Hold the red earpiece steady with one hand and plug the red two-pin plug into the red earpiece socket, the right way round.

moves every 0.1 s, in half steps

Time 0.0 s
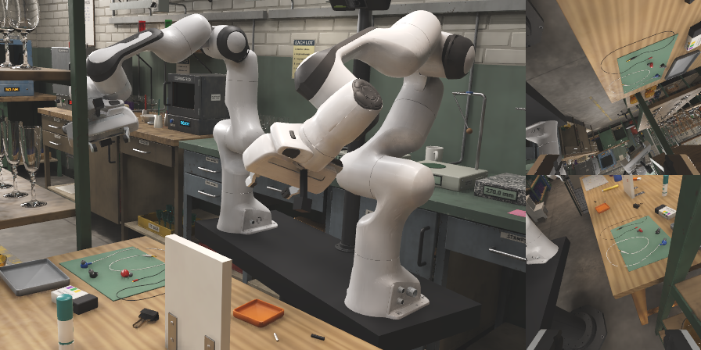C513 R397568637551552431414524455080e467493726 L506570527442571539422465449080e602498600

R500500500500500500482
R512504496501496504500
R531510491500488510460 L499502498497504500497
R557514482502478519460 L498504497496506498500
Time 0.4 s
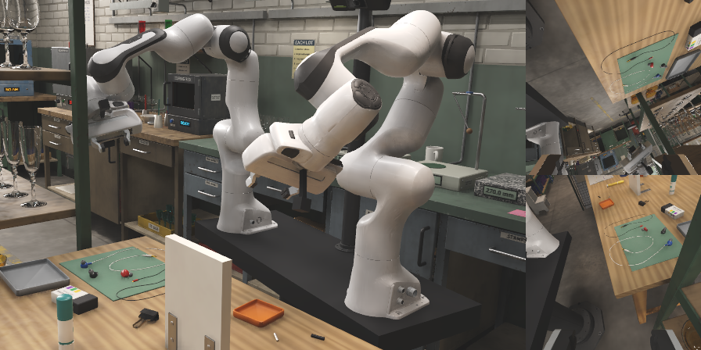C513 R402570635552555434416520450048e468493727 L506570527443572539421464451077e602498600

R575522473504468525475 L495504496496506498500
R581524468503460530500 L494502495496508498500
R574524465503454533500 L492504493493510498494
R564522466503452533500 L492508493492512496500
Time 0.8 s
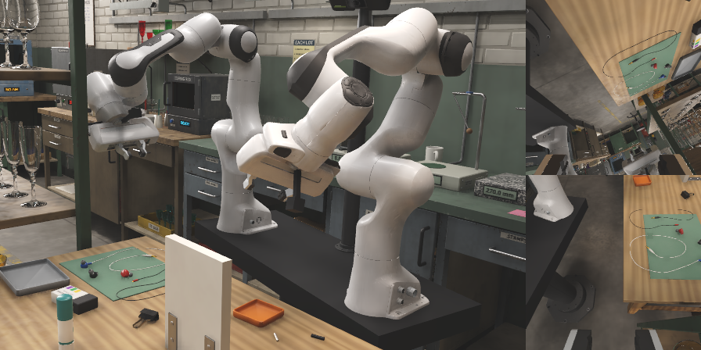C513 R418575628556569453433503426034e472493726 L504571526447575540417464458071e600496598

R556520464502450532500 L494506492490514497497
R548520463500450530500 L491508492489514496500
R543520461500450530500 L490508490489514496496
R541518461499448528500 L490508490489516496500
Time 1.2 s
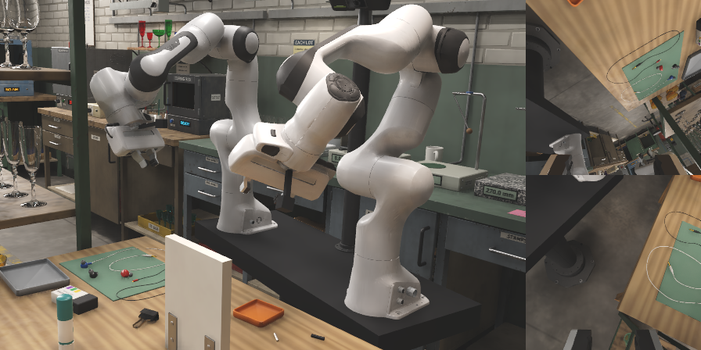C513 R429579620552581474468491406034e472493721 L502573524454580539412463471064e596495594

R535518460500448526500 L490508490489516496496
R529518462498448524500 L488508491489516496500
R528516461498446524500 L490508490489516496496
R525516458498446524500 L490510490489516496500
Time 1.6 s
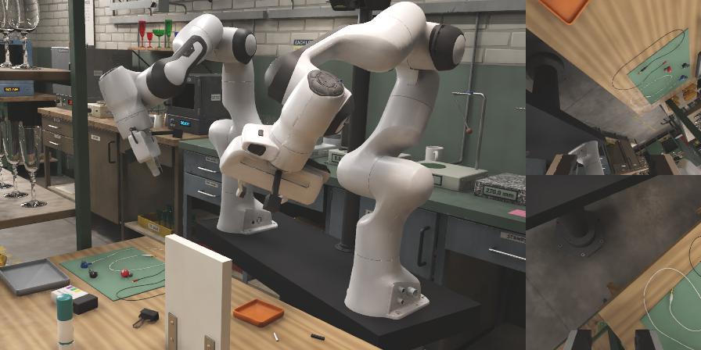C513 R435583611543590494512488401034e469495714 L500575521462584538408465485056e592494591

R523518457499446521500 L489508489488516494496
R519518460499446518500 L490508490488516494500
R517516459499446518500 L490508490489516496497
R517516459499444518500 L490508490489516496500
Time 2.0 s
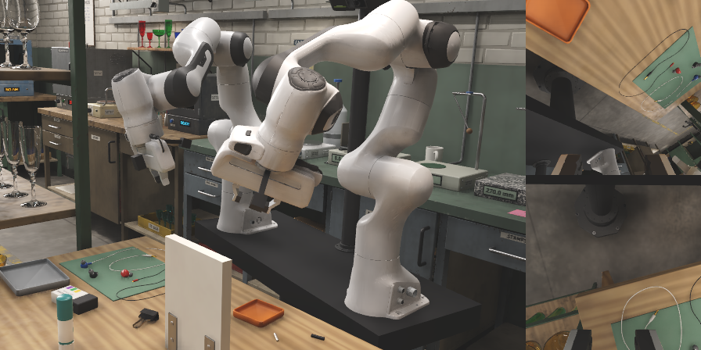C513 R439587602528596509553492416034e465499705 L498577519470589535405468500049e589493588

R514516459501444517500 L490508490489516496496
R511518459502446516500 L490508490489516496500
R510516457502446516500 L490510490489516496496
R508516458502444516500 L490508490489516496500
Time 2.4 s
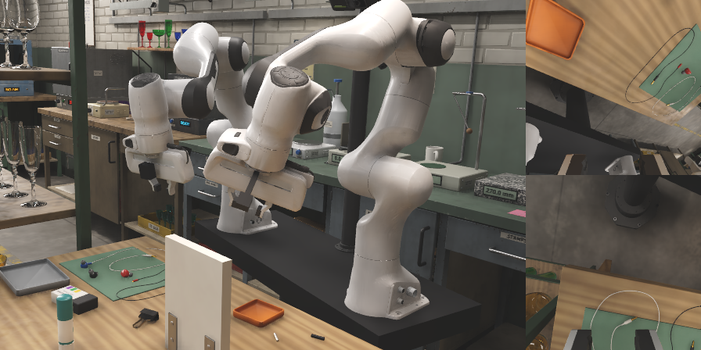C513 R442590593510598519585502447034e463504696 L495579517477592531405471515041e585492585

R507516460504444515500 L489508489489516496496
R505518458505444514500 L489508489489516496500
R504518456505444514500 L490508490488516494496
R501516459505444514500 L490506490486516495500
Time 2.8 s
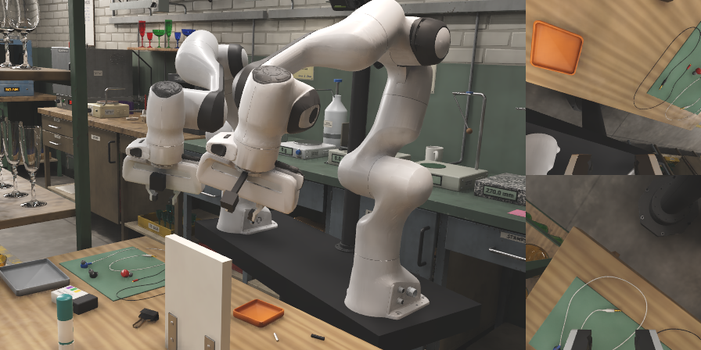C513 R443594583491597523599512488034e462510687 L493580515484596525407477530033e581492583

R500516457505444514500 L490508490488516497497
R500518457507444512500 L490510490489516496500
R498518458510444513500 L490508490489516496496
R497516460511444514500 L488506491489516496500
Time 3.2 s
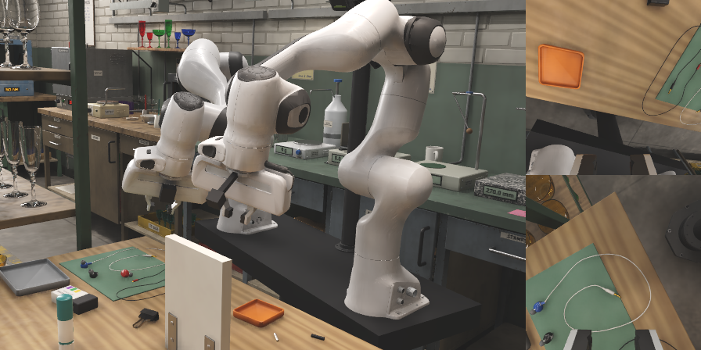C513 R442598574472593521592520533034e463517679 L491582512490598518411483543026e579492581

R498518458511444514500 L489508489489514496497
R495518458511444514500 L490508490489514496500
R493518458511446514500 L491506492489514496497
R493518458512446516500 L491506492490514497500
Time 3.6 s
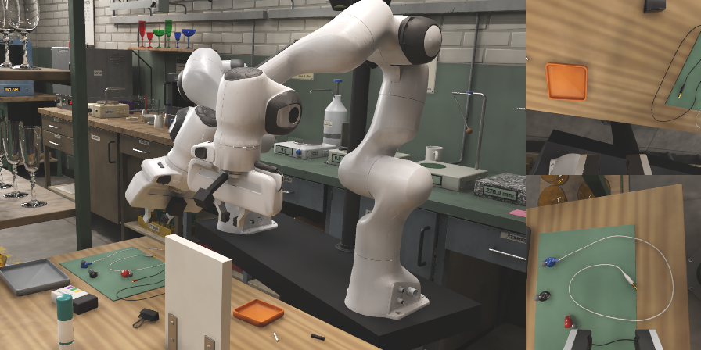C513 R441601564454588514567524570034e465523673 L488583510495599511416490554020e576492580

R493520458513446517500 L491506492492512496500
R491518459515446516500 L494506492492510496500
R491518459515446516500 L492504493493510498496
R489520460513446517500 L495504494493510498500
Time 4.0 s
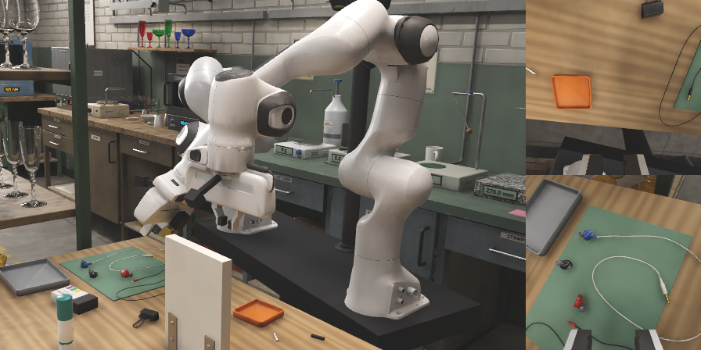C513 R439605555440580502529520594034e466528669 L487584508498600506421495561016e574492579

R491520459515446519500 L495504494493508498500
R489518460516450521500 L495504496494508499500
R488520461516452521500 L495504496496506498500
R488518469515458519500 L498502497496504498500
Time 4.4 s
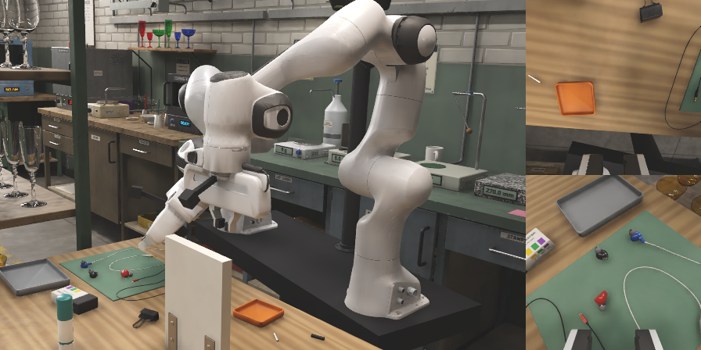C513 R437610546431571487489508599034e467533666 L486585508500600502424498565016e573492578

R490514475512464516500 L498502497497504500497
R494510479509472511500 L499502498497504500500
R495508486505482506500 L496502498
R497504492502492503500
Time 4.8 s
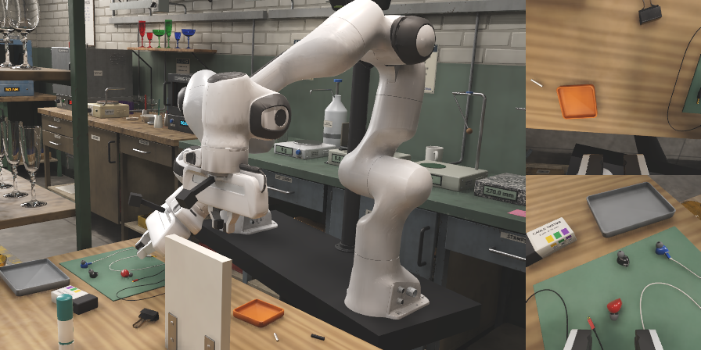C513 R436612542429567479471500596034e466535665 L485586507500600500426500567013e572492578

hold
R500500500 L502500499500502500500
hold
L500500500
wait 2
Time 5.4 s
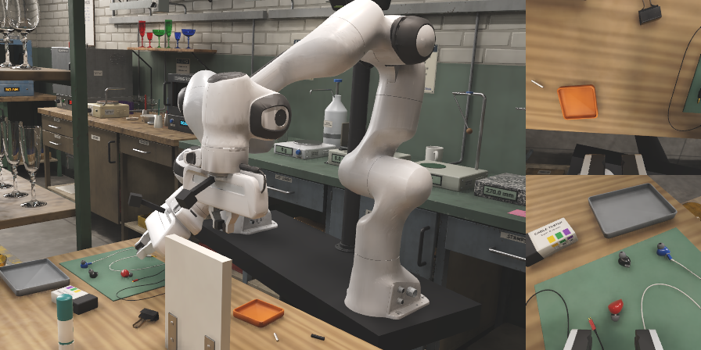C513 R436612542429567478471500596034e466536664 L485586507500600500427500568013e572492578

R498502501
R492512499
R482526496
R476536496
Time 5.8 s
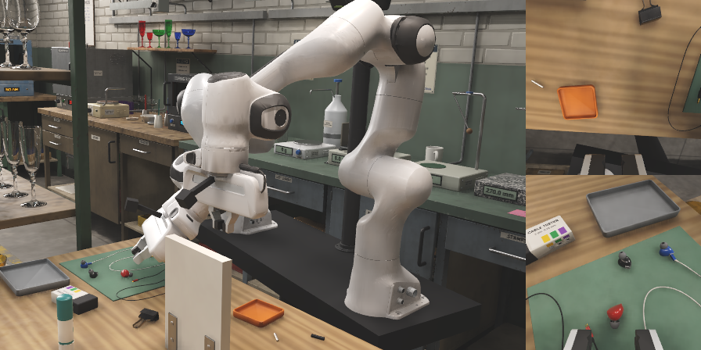C513 R433616542429567479471500596034e466537664 L485586507500600500427500568013e572492578

R475538497
R479530496
R483526498500502500500
R488516497
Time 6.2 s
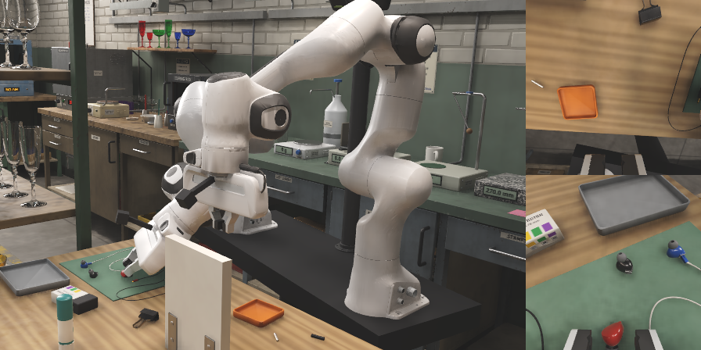C513 R429622541429567480472500596034e464542662 L485586507500600500427500568013e572492578

R490514497
R492510496
R496506498
hold
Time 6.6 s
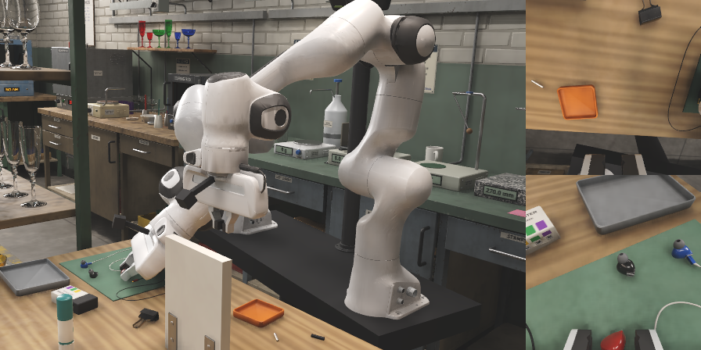C513 R428624540429567479472500596034e464545661 L485586507500600500427500568013e572492578

hold
R500500500
R500502500500500500466
hold
hold
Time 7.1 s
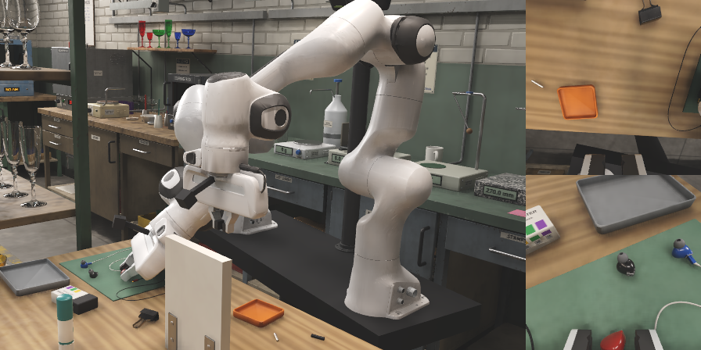C513 R428624540429567479472500596034e464545661 L485586507500600500427500568013e572492578

hold
hold
hold
hold
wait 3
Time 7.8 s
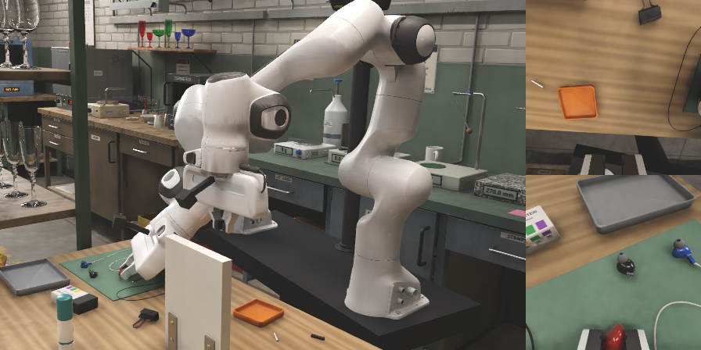C513 R428624540429567479472500596017e464545661 L485586507500600500427500568013e572492578

R500480500498498497500
R502460503494498489500 L498502501
R503446513489498476500 L487506510
R506452528485498464500 L472514519
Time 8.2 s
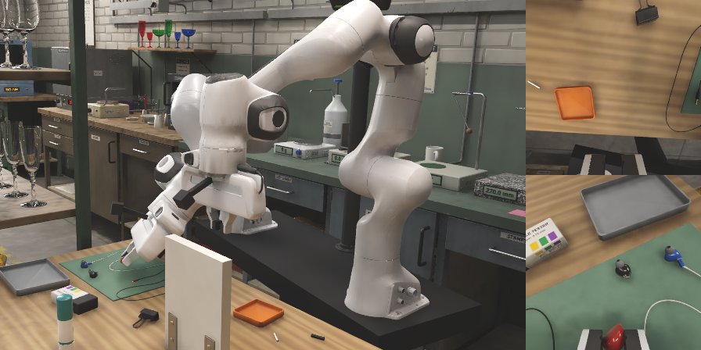C513 R428615542437573473471509595017e461537665 L483587508500600500426500568013e571492577

R506452541479498453500 L455524530
R513454546478496446500 L441530538
R511454547479496443500 L430534544
R511456547477496444500 L429536545
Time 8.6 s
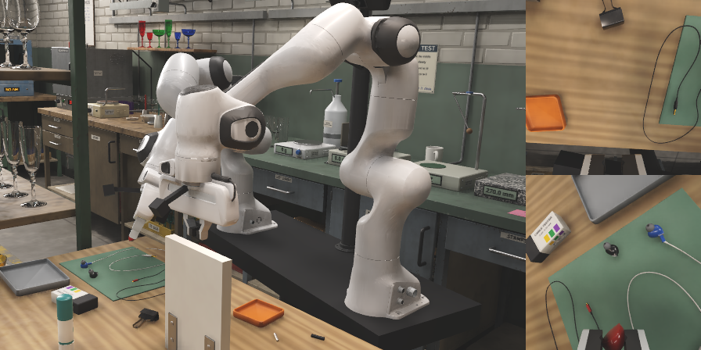C513 R431605552469585458477536590017e452522679 L470594517500600500426500568013e564493574

R511454547477496444500e440466576 L427538546
R512454549477494444500 L427538546
R511454547477494444500 L425538547
R513454546476496446500 L429536545500498500500
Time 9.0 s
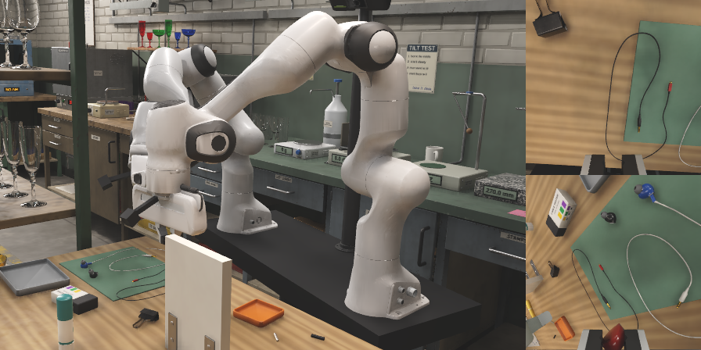C513 R434595563505582442494558581017e439516696 L454602527501600500426500567013e552496570

R510454545477496447500 L432534543
R507456542478494449500 L440532536
R507458535479494456500 L449526532
R505464529483496465500 L460522526
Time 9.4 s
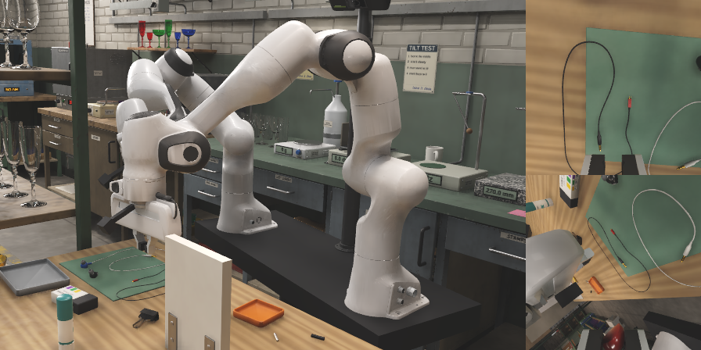C513 R436587572531565431513569571017e421523714 L441608535501600500426501567013e542501568

R506474521488498474500 L473514518
R503484513492498483500 L482508509
R501492504 L491504505
hold
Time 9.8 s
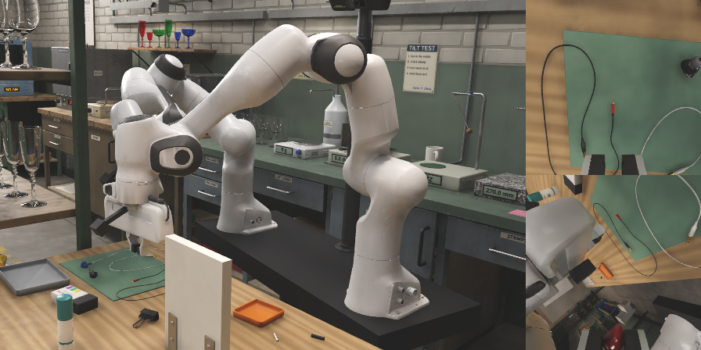C513 R436584574538559429520570568017e414530720 L438610538501600500426500567013e538503567

R502500499499500498500
hold
R498500501
hold
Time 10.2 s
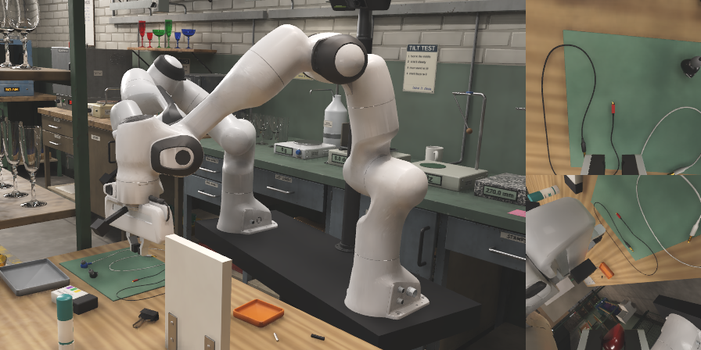C513 R436584575539558428520571568017e414531721 L438610537501600500426500567013e538503567

hold
L500516500
L500534500
L500548500
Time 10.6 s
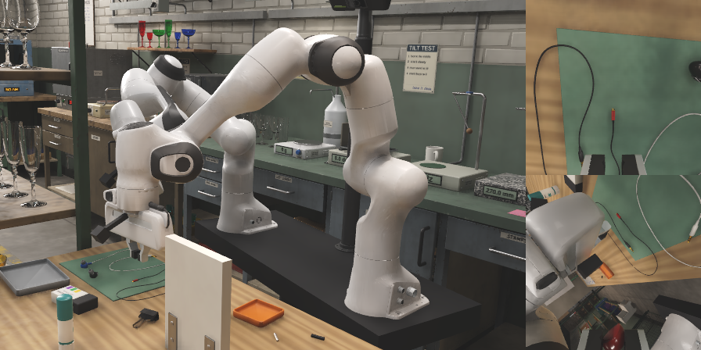C513 R436584575539558428520571568017e414530721 L438615537501600500426500567013e537504566

L500548500
L500542500
L502532499498498501500
L500522500
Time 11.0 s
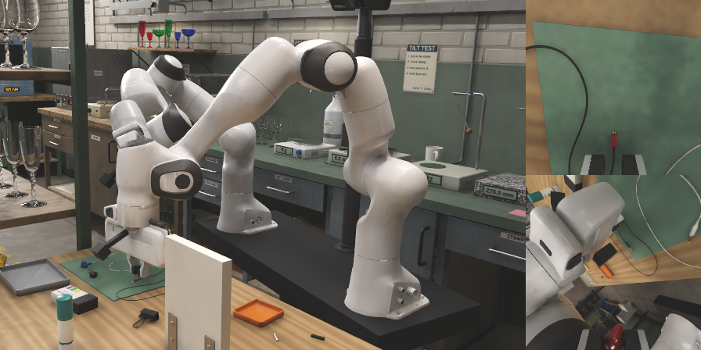C513 R436584575539558428520571568017e414530721 L438623537500600500425500566013e533507565

L501518502
L500514500
L500508500
hold
L500502500500500500487
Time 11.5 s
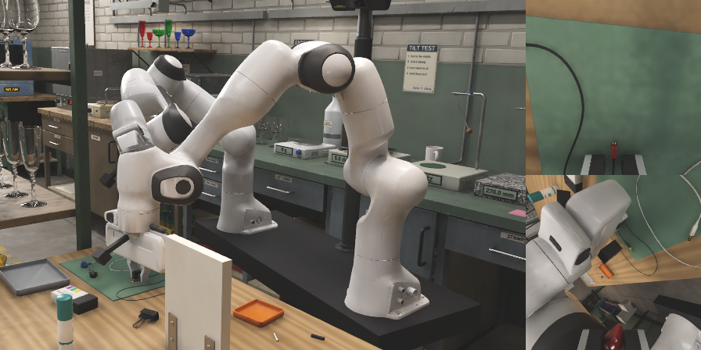C513 R436584575539558428520571568017e414530721 L438626537500600500425500566013e531508564

hold
R502500499
hold
R500500500
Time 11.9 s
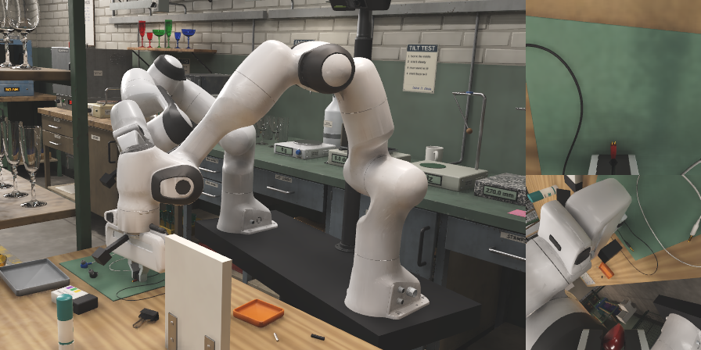C513 R437583574539558428520571568017e414530720 L438626537500600500425500566003e531508564

hold
hold
hold
L502482499496504501500
L504464499490510500500
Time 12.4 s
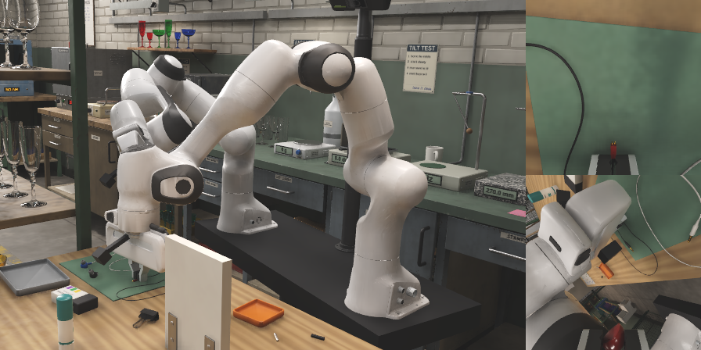C513 R436584574539558428520571568017e414530721 L438625537500600499426501567003e532507565

R502502496502500499500 L507458502480518503500
R501504489502502496500 L511470504468528504500
R502506483504504495500 L515476503458534505500
R501506482504506495500 L516474505456536506500
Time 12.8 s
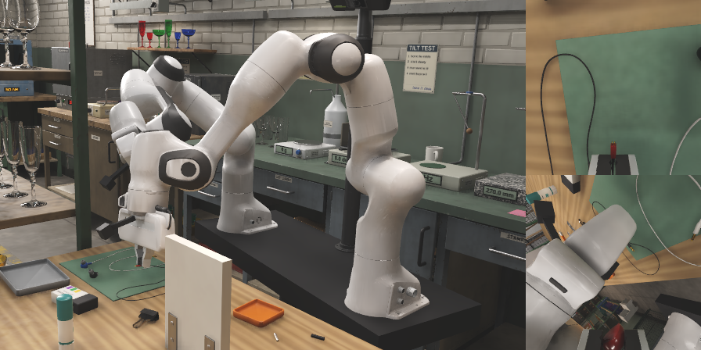C513 R437584572539558429523569569017e414531718 L440617538495597477440516579003e538502570

R504508476504508495500 L519474505456536506500
R504510472502508493500 L518474504456536506500
R504510472504508492500 L519476505456538506500
R502510473504508492500 L518476507455538504500
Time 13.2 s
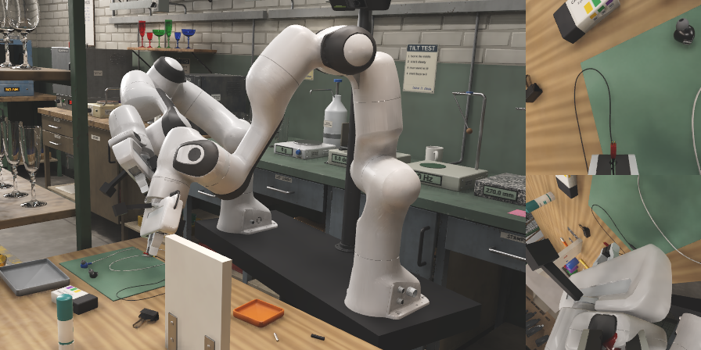C513 R437587567539558428531565569017e415532712 L445611539480584449462541583003e545498575

R505508474504506495500 L518472507455536504500
R503510478504506495500 L516472505456536506500
R503508480502506493500 L516474505456538506500
R502506483501506494500 L516472508455538504500
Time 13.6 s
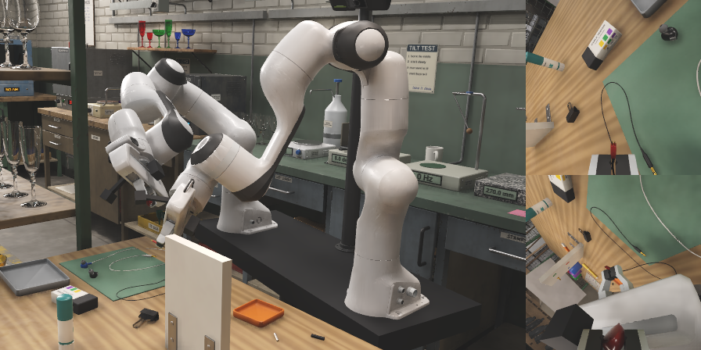C513 R438588561538558428537562569017e417533707 L449605540459562433482567572003e553495577

R502506486502504496500 L516472508455536504500
R504504489 L517472509456536506500
R501502492502502499500 L513476510456536506500
R501500494 L508476514459534506500
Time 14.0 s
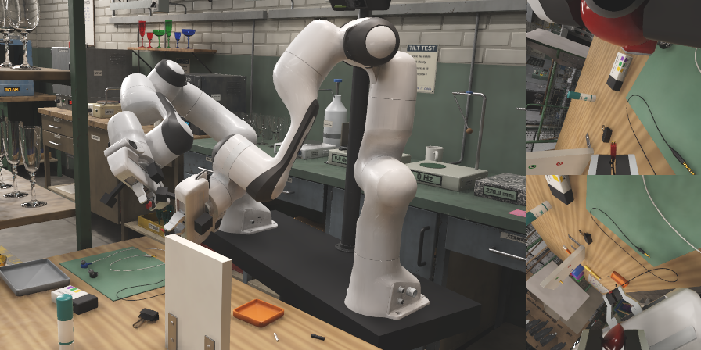C513 R439589559538558428540560569017e417534704 L452599542437536431497587548003e560493579

R500500497 L497476522468526504500
L486476528480516503500
L472480536491508502500
L465486537
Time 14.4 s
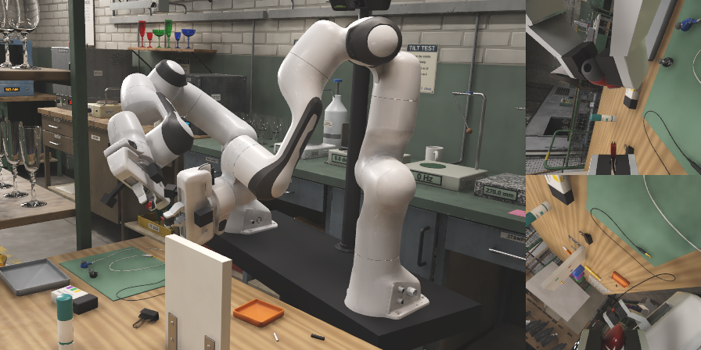C513 R439589558538558428540560569017e417534704 L449594548427523436500594533003e561493581

L469490532
L480492520
L490496510500500500500
R500500500
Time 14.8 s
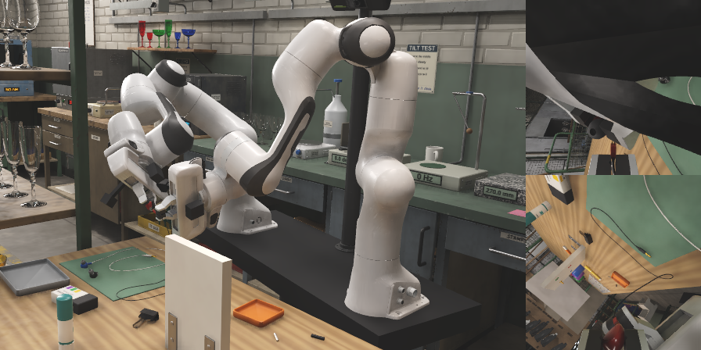C513 R439589558538558428540560569017e418534704 L444592553427523436500594533003e559494581

hold
hold
L498500501498500504500
L497500502499500508500
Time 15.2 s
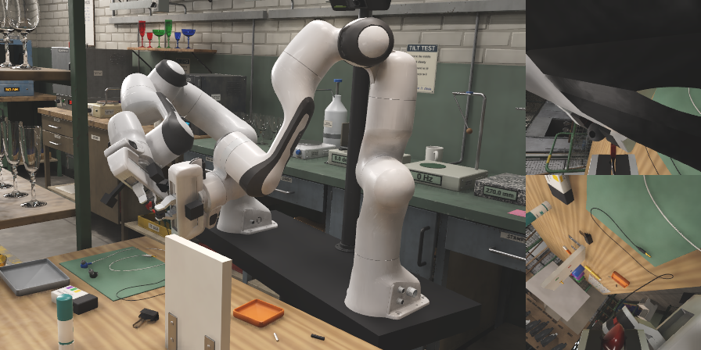C513 R439589558538558428540560569017e418534704 L444592553427521435498595533003e559494581

L495500504
hold
L498498501
L498500501
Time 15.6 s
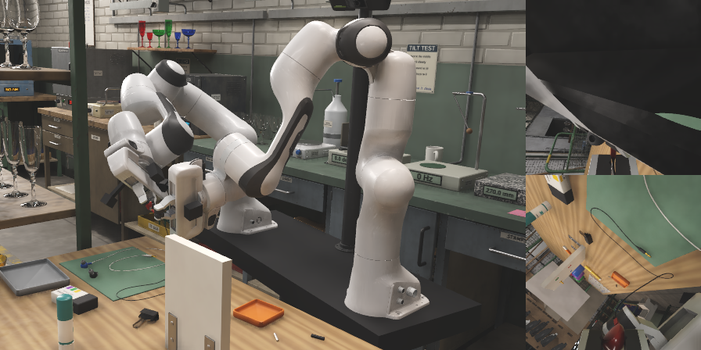C513 R439589558538558428540560569017e418534704 L444592554426520436497594533003e558494582

hold
hold
hold
L500500500500502503500
hold
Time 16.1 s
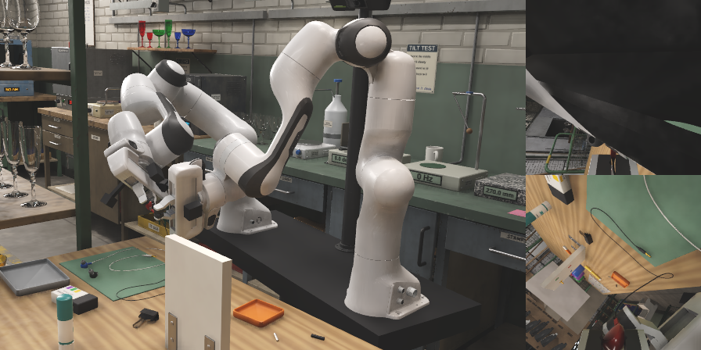C513 R439589558538558428540560569017e418534704 L443592554426519436496594533003e558494582

L501500502
hold
hold
hold
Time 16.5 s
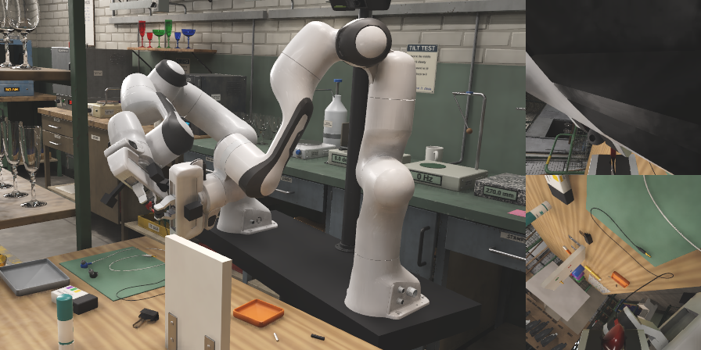C513 R439589558538558428540560569017e418534704 L444592554425519436496594533003e558494582

hold
L500500500501502502500
L498500501502504503500
hold
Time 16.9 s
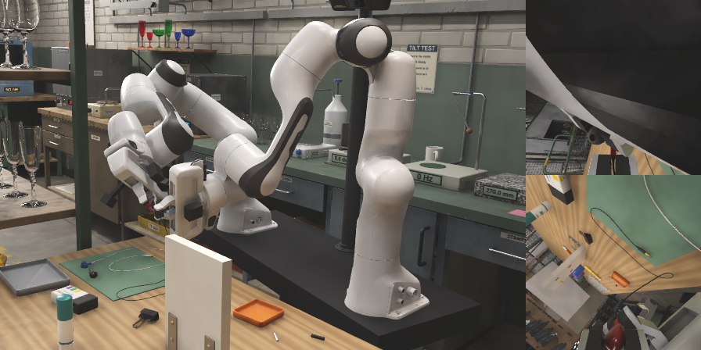C513 R439589558538558428540560569017e418534704 L443592554424519437495594534003e558494582

L497498502
L495498504
L496498505
L495498506
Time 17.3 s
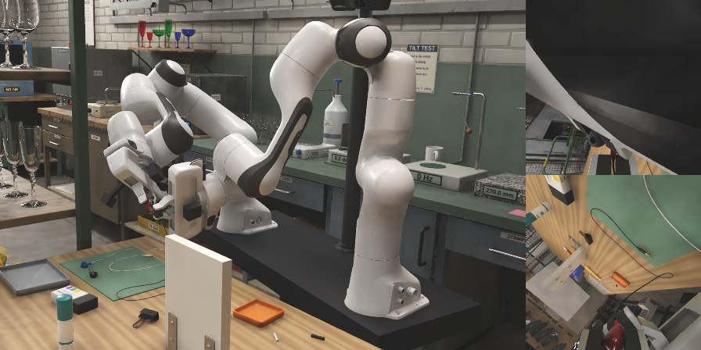C513 R439589559538558428540560569017e418534704 L443592555424519437495594534003e558494582

L495498506
L493498508
L493496508
L495496509
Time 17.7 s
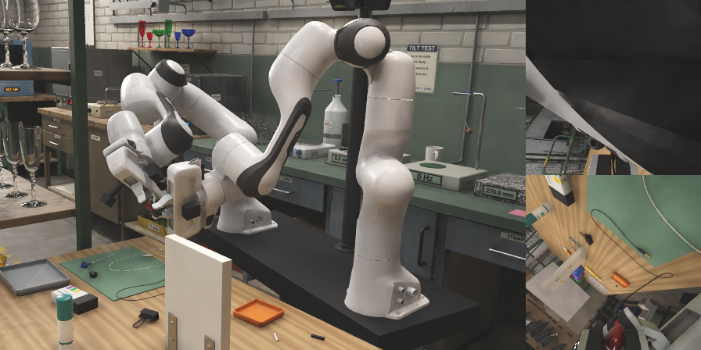C513 R438589559538558428540560569017e417534704 L442592555424519437495594534003e557494582

L495496509
L495496509
L495496509
hold
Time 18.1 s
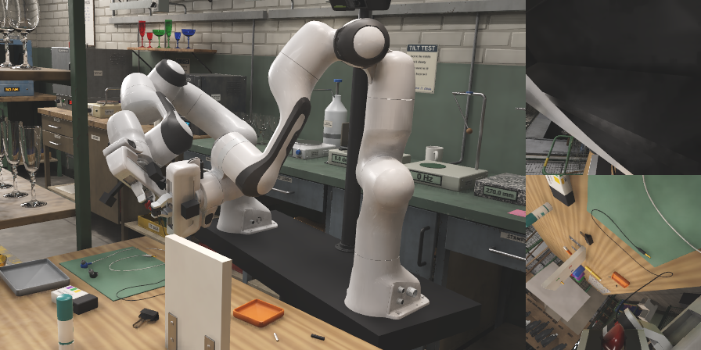C513 R438589559538558428540560569017e417534705 L441591556425519437495594534003e557494582

hold
L498500504
L501500502
L504502499
L505502496
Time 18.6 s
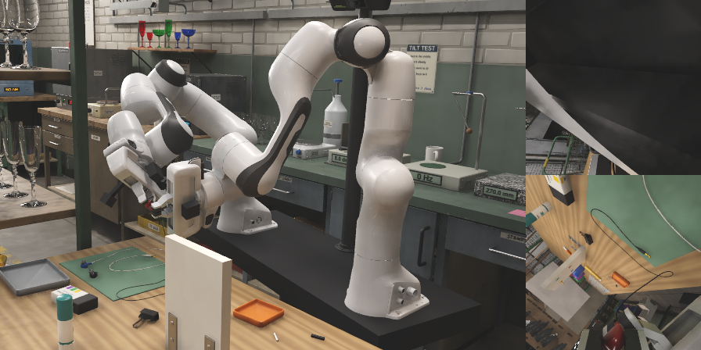C513 R438589559538558428540560569017e417534704 L442592556424518437495594534003e557494582

L505502496
hold
hold
hold
R498500501500502500514
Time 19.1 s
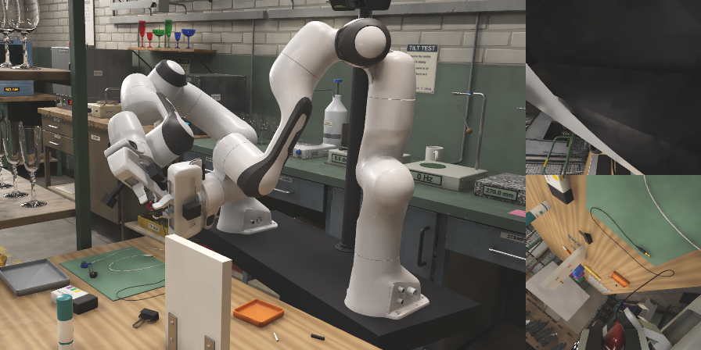C513 R439589558538558428540560569017e418534704 L442592555424518438495594534003e558494582

L502500499
hold
hold
hold
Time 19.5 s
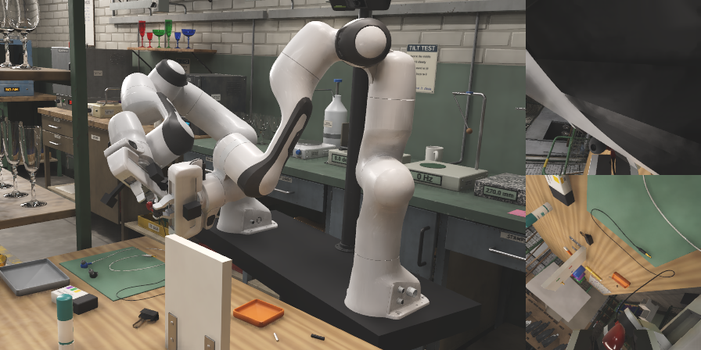C513 R439589559537558428541560569031e418534704 L443592555424519438495594534003e558494582

hold
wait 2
R493490513
R486478528 L499502498503498500500
R484470548 L497506500509494498500
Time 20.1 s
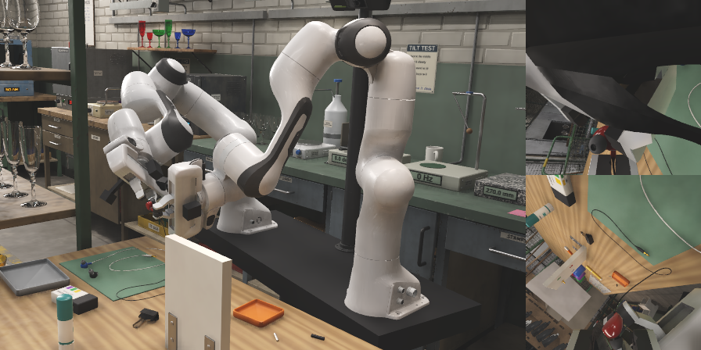C513 R437587562537558428541560569031e417532707 L443592555424519437495594535003e558494582

R491472560 L496512495519488495500
R499474574 L494522492530478492500
R505480579 L493528488538472491500
R507484571 L491532489543470490500
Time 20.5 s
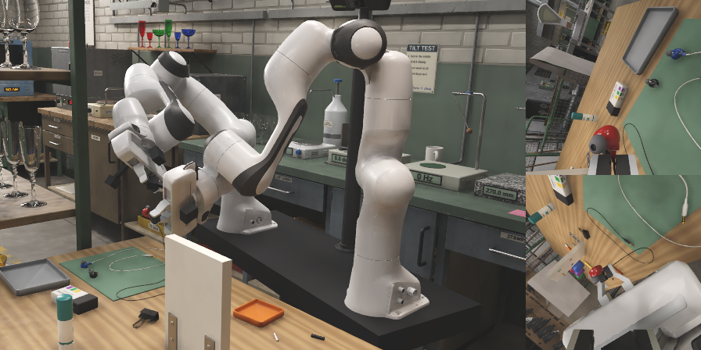C513 R437582577537558427541560569031e416526723 L441597553436536432492585553003e554495581

R508486557 L491532489545468490500
R506492541 L489532489544468489500
R502494526 L490532490544468489500
R501498512 L491532489544466491500
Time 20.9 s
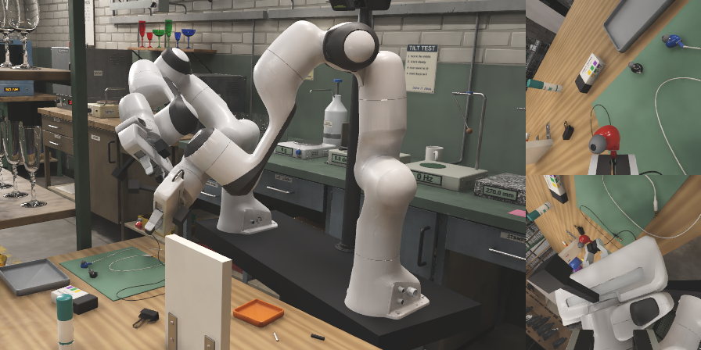C513 R438579587537558427541560569031e417524732 L439604551457564436482563575003e548497579

L491532489544466491500
L490532490545468490500
L491532492545468490500
L491530492544466491500
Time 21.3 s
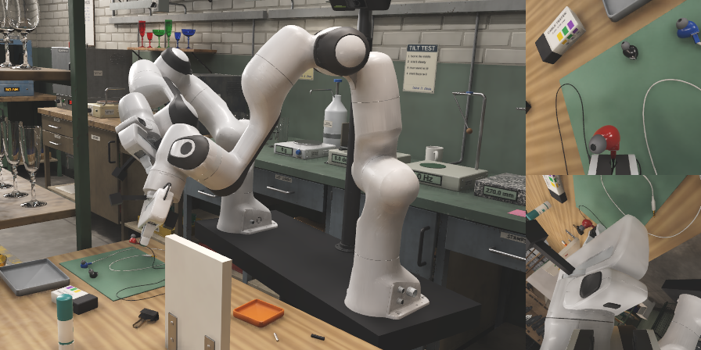C513 R438579587537558428541560569031e417524733 L437611549477586454465537586003e542500576

L491530492544466491500
L491530492545468490500
L492528493544468491500
L492524496537472492500
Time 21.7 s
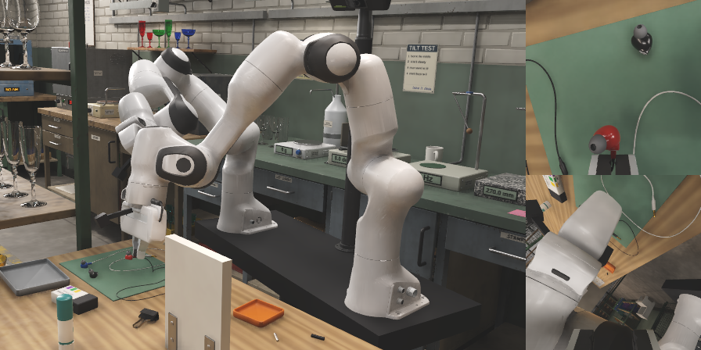C513 R438579587537558428541560569031e417524733 L435617547492598482445511583003e536503571

L493520498531478494500
L496518498522484496500
L498516497515490496500
L497518500
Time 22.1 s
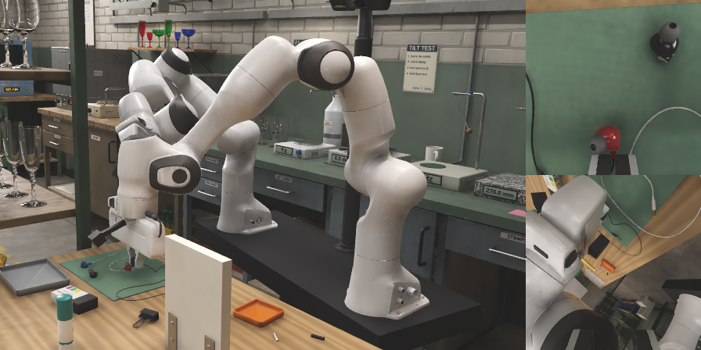C513 R438579587537558428541560569031e417524733 L434622547497600499435499576003e532506567

L499520498502498499500
L500516500500498500500
L499508498
hold
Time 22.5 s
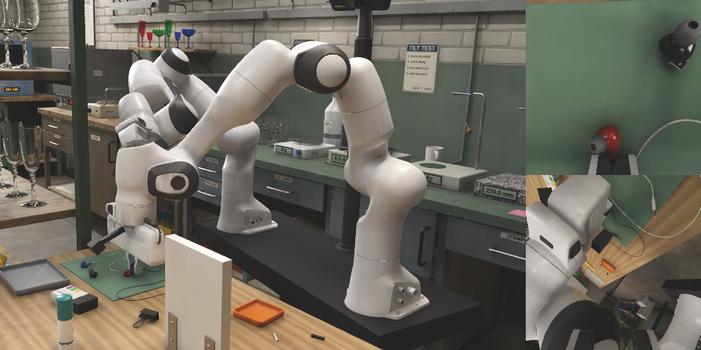C513 R438579587537558428541560569031e417524733 L434625546498600500434499575003e530508566

L500502500
hold
hold
L500500500500500500513
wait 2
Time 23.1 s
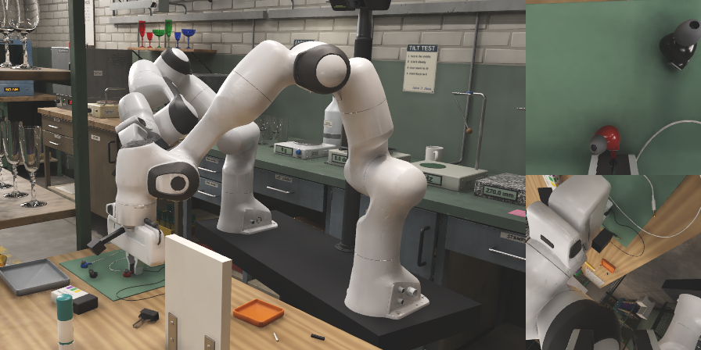C513 R438579587537558428541560569031e417524733 L434625546498600500434499575003e530508566

hold
hold
hold
L500498500
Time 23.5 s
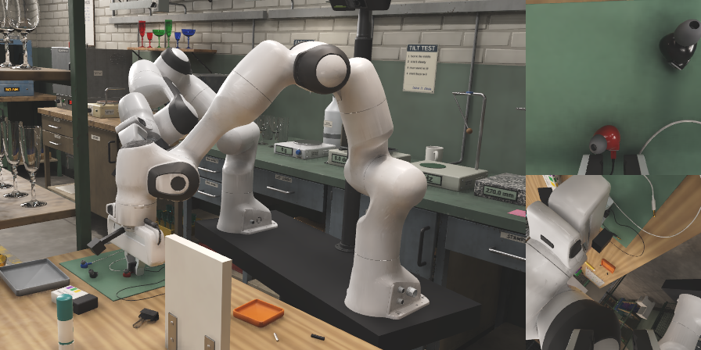C513 R438579587537558428541560569031e417524733 L434625546498600500434499575016e530508566

L500484500
L501464502
L508446507
L515440513
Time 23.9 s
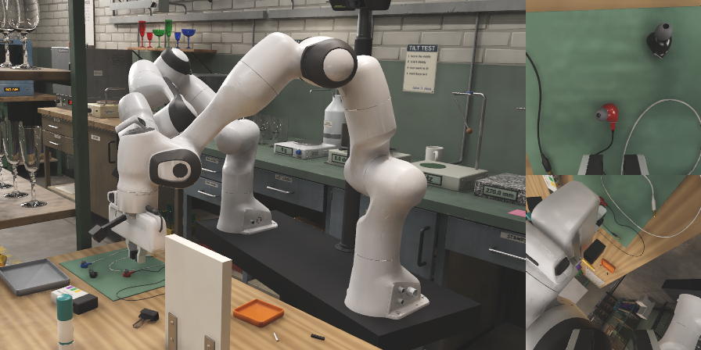C513 R438579587537558428541560569031e417524733 L435616547497600500434499575016e534505568

L519444515
L517454515
L511468511
L506478508
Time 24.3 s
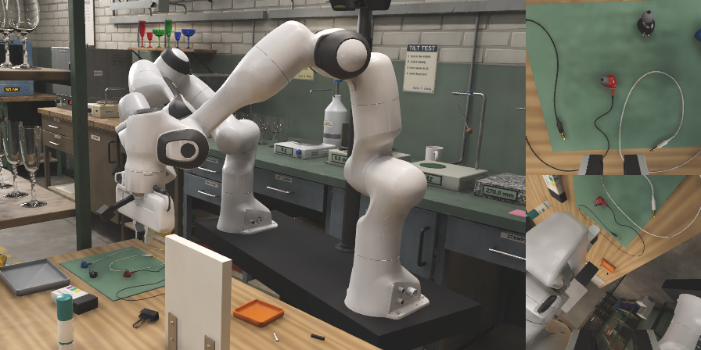C513 R438579587537558428541560569031e417524733 L438607550497600499434499575016e542500571

L505490504
hold
L500500500
hold
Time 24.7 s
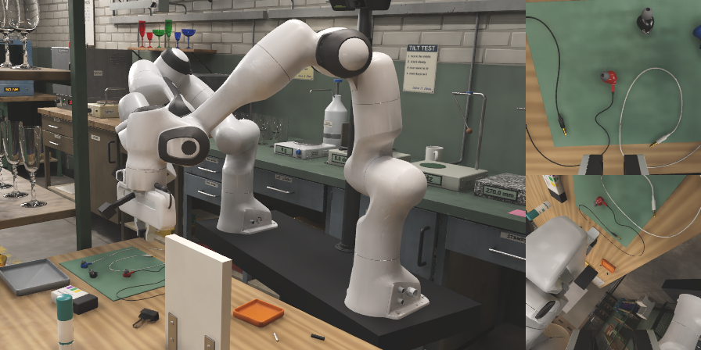C513 R438579587537558428541560569031e417524733 L438606550498600500434499575016e543500572

hold
hold
hold
hold
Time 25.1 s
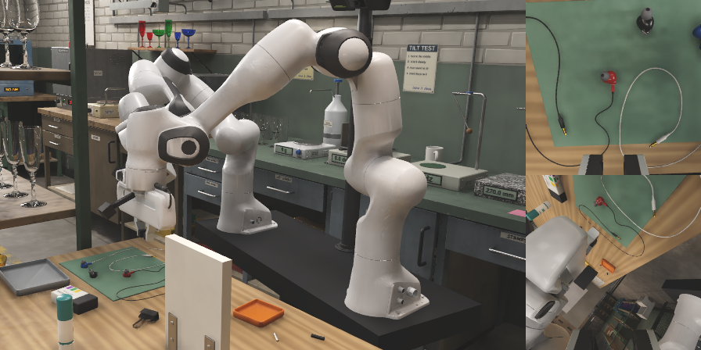C513 R438579587537558428541560569031e417524733 L438606551498600500434499575016e543500572

hold
hold
hold
hold
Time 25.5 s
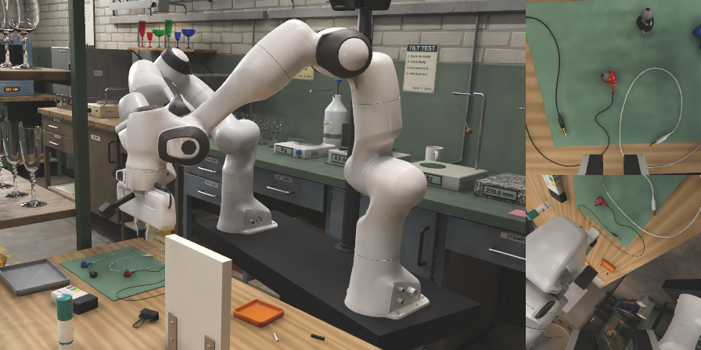C513 R438579587537558428541560569031e417524733 L438606551498600500434499575016e543500572

done
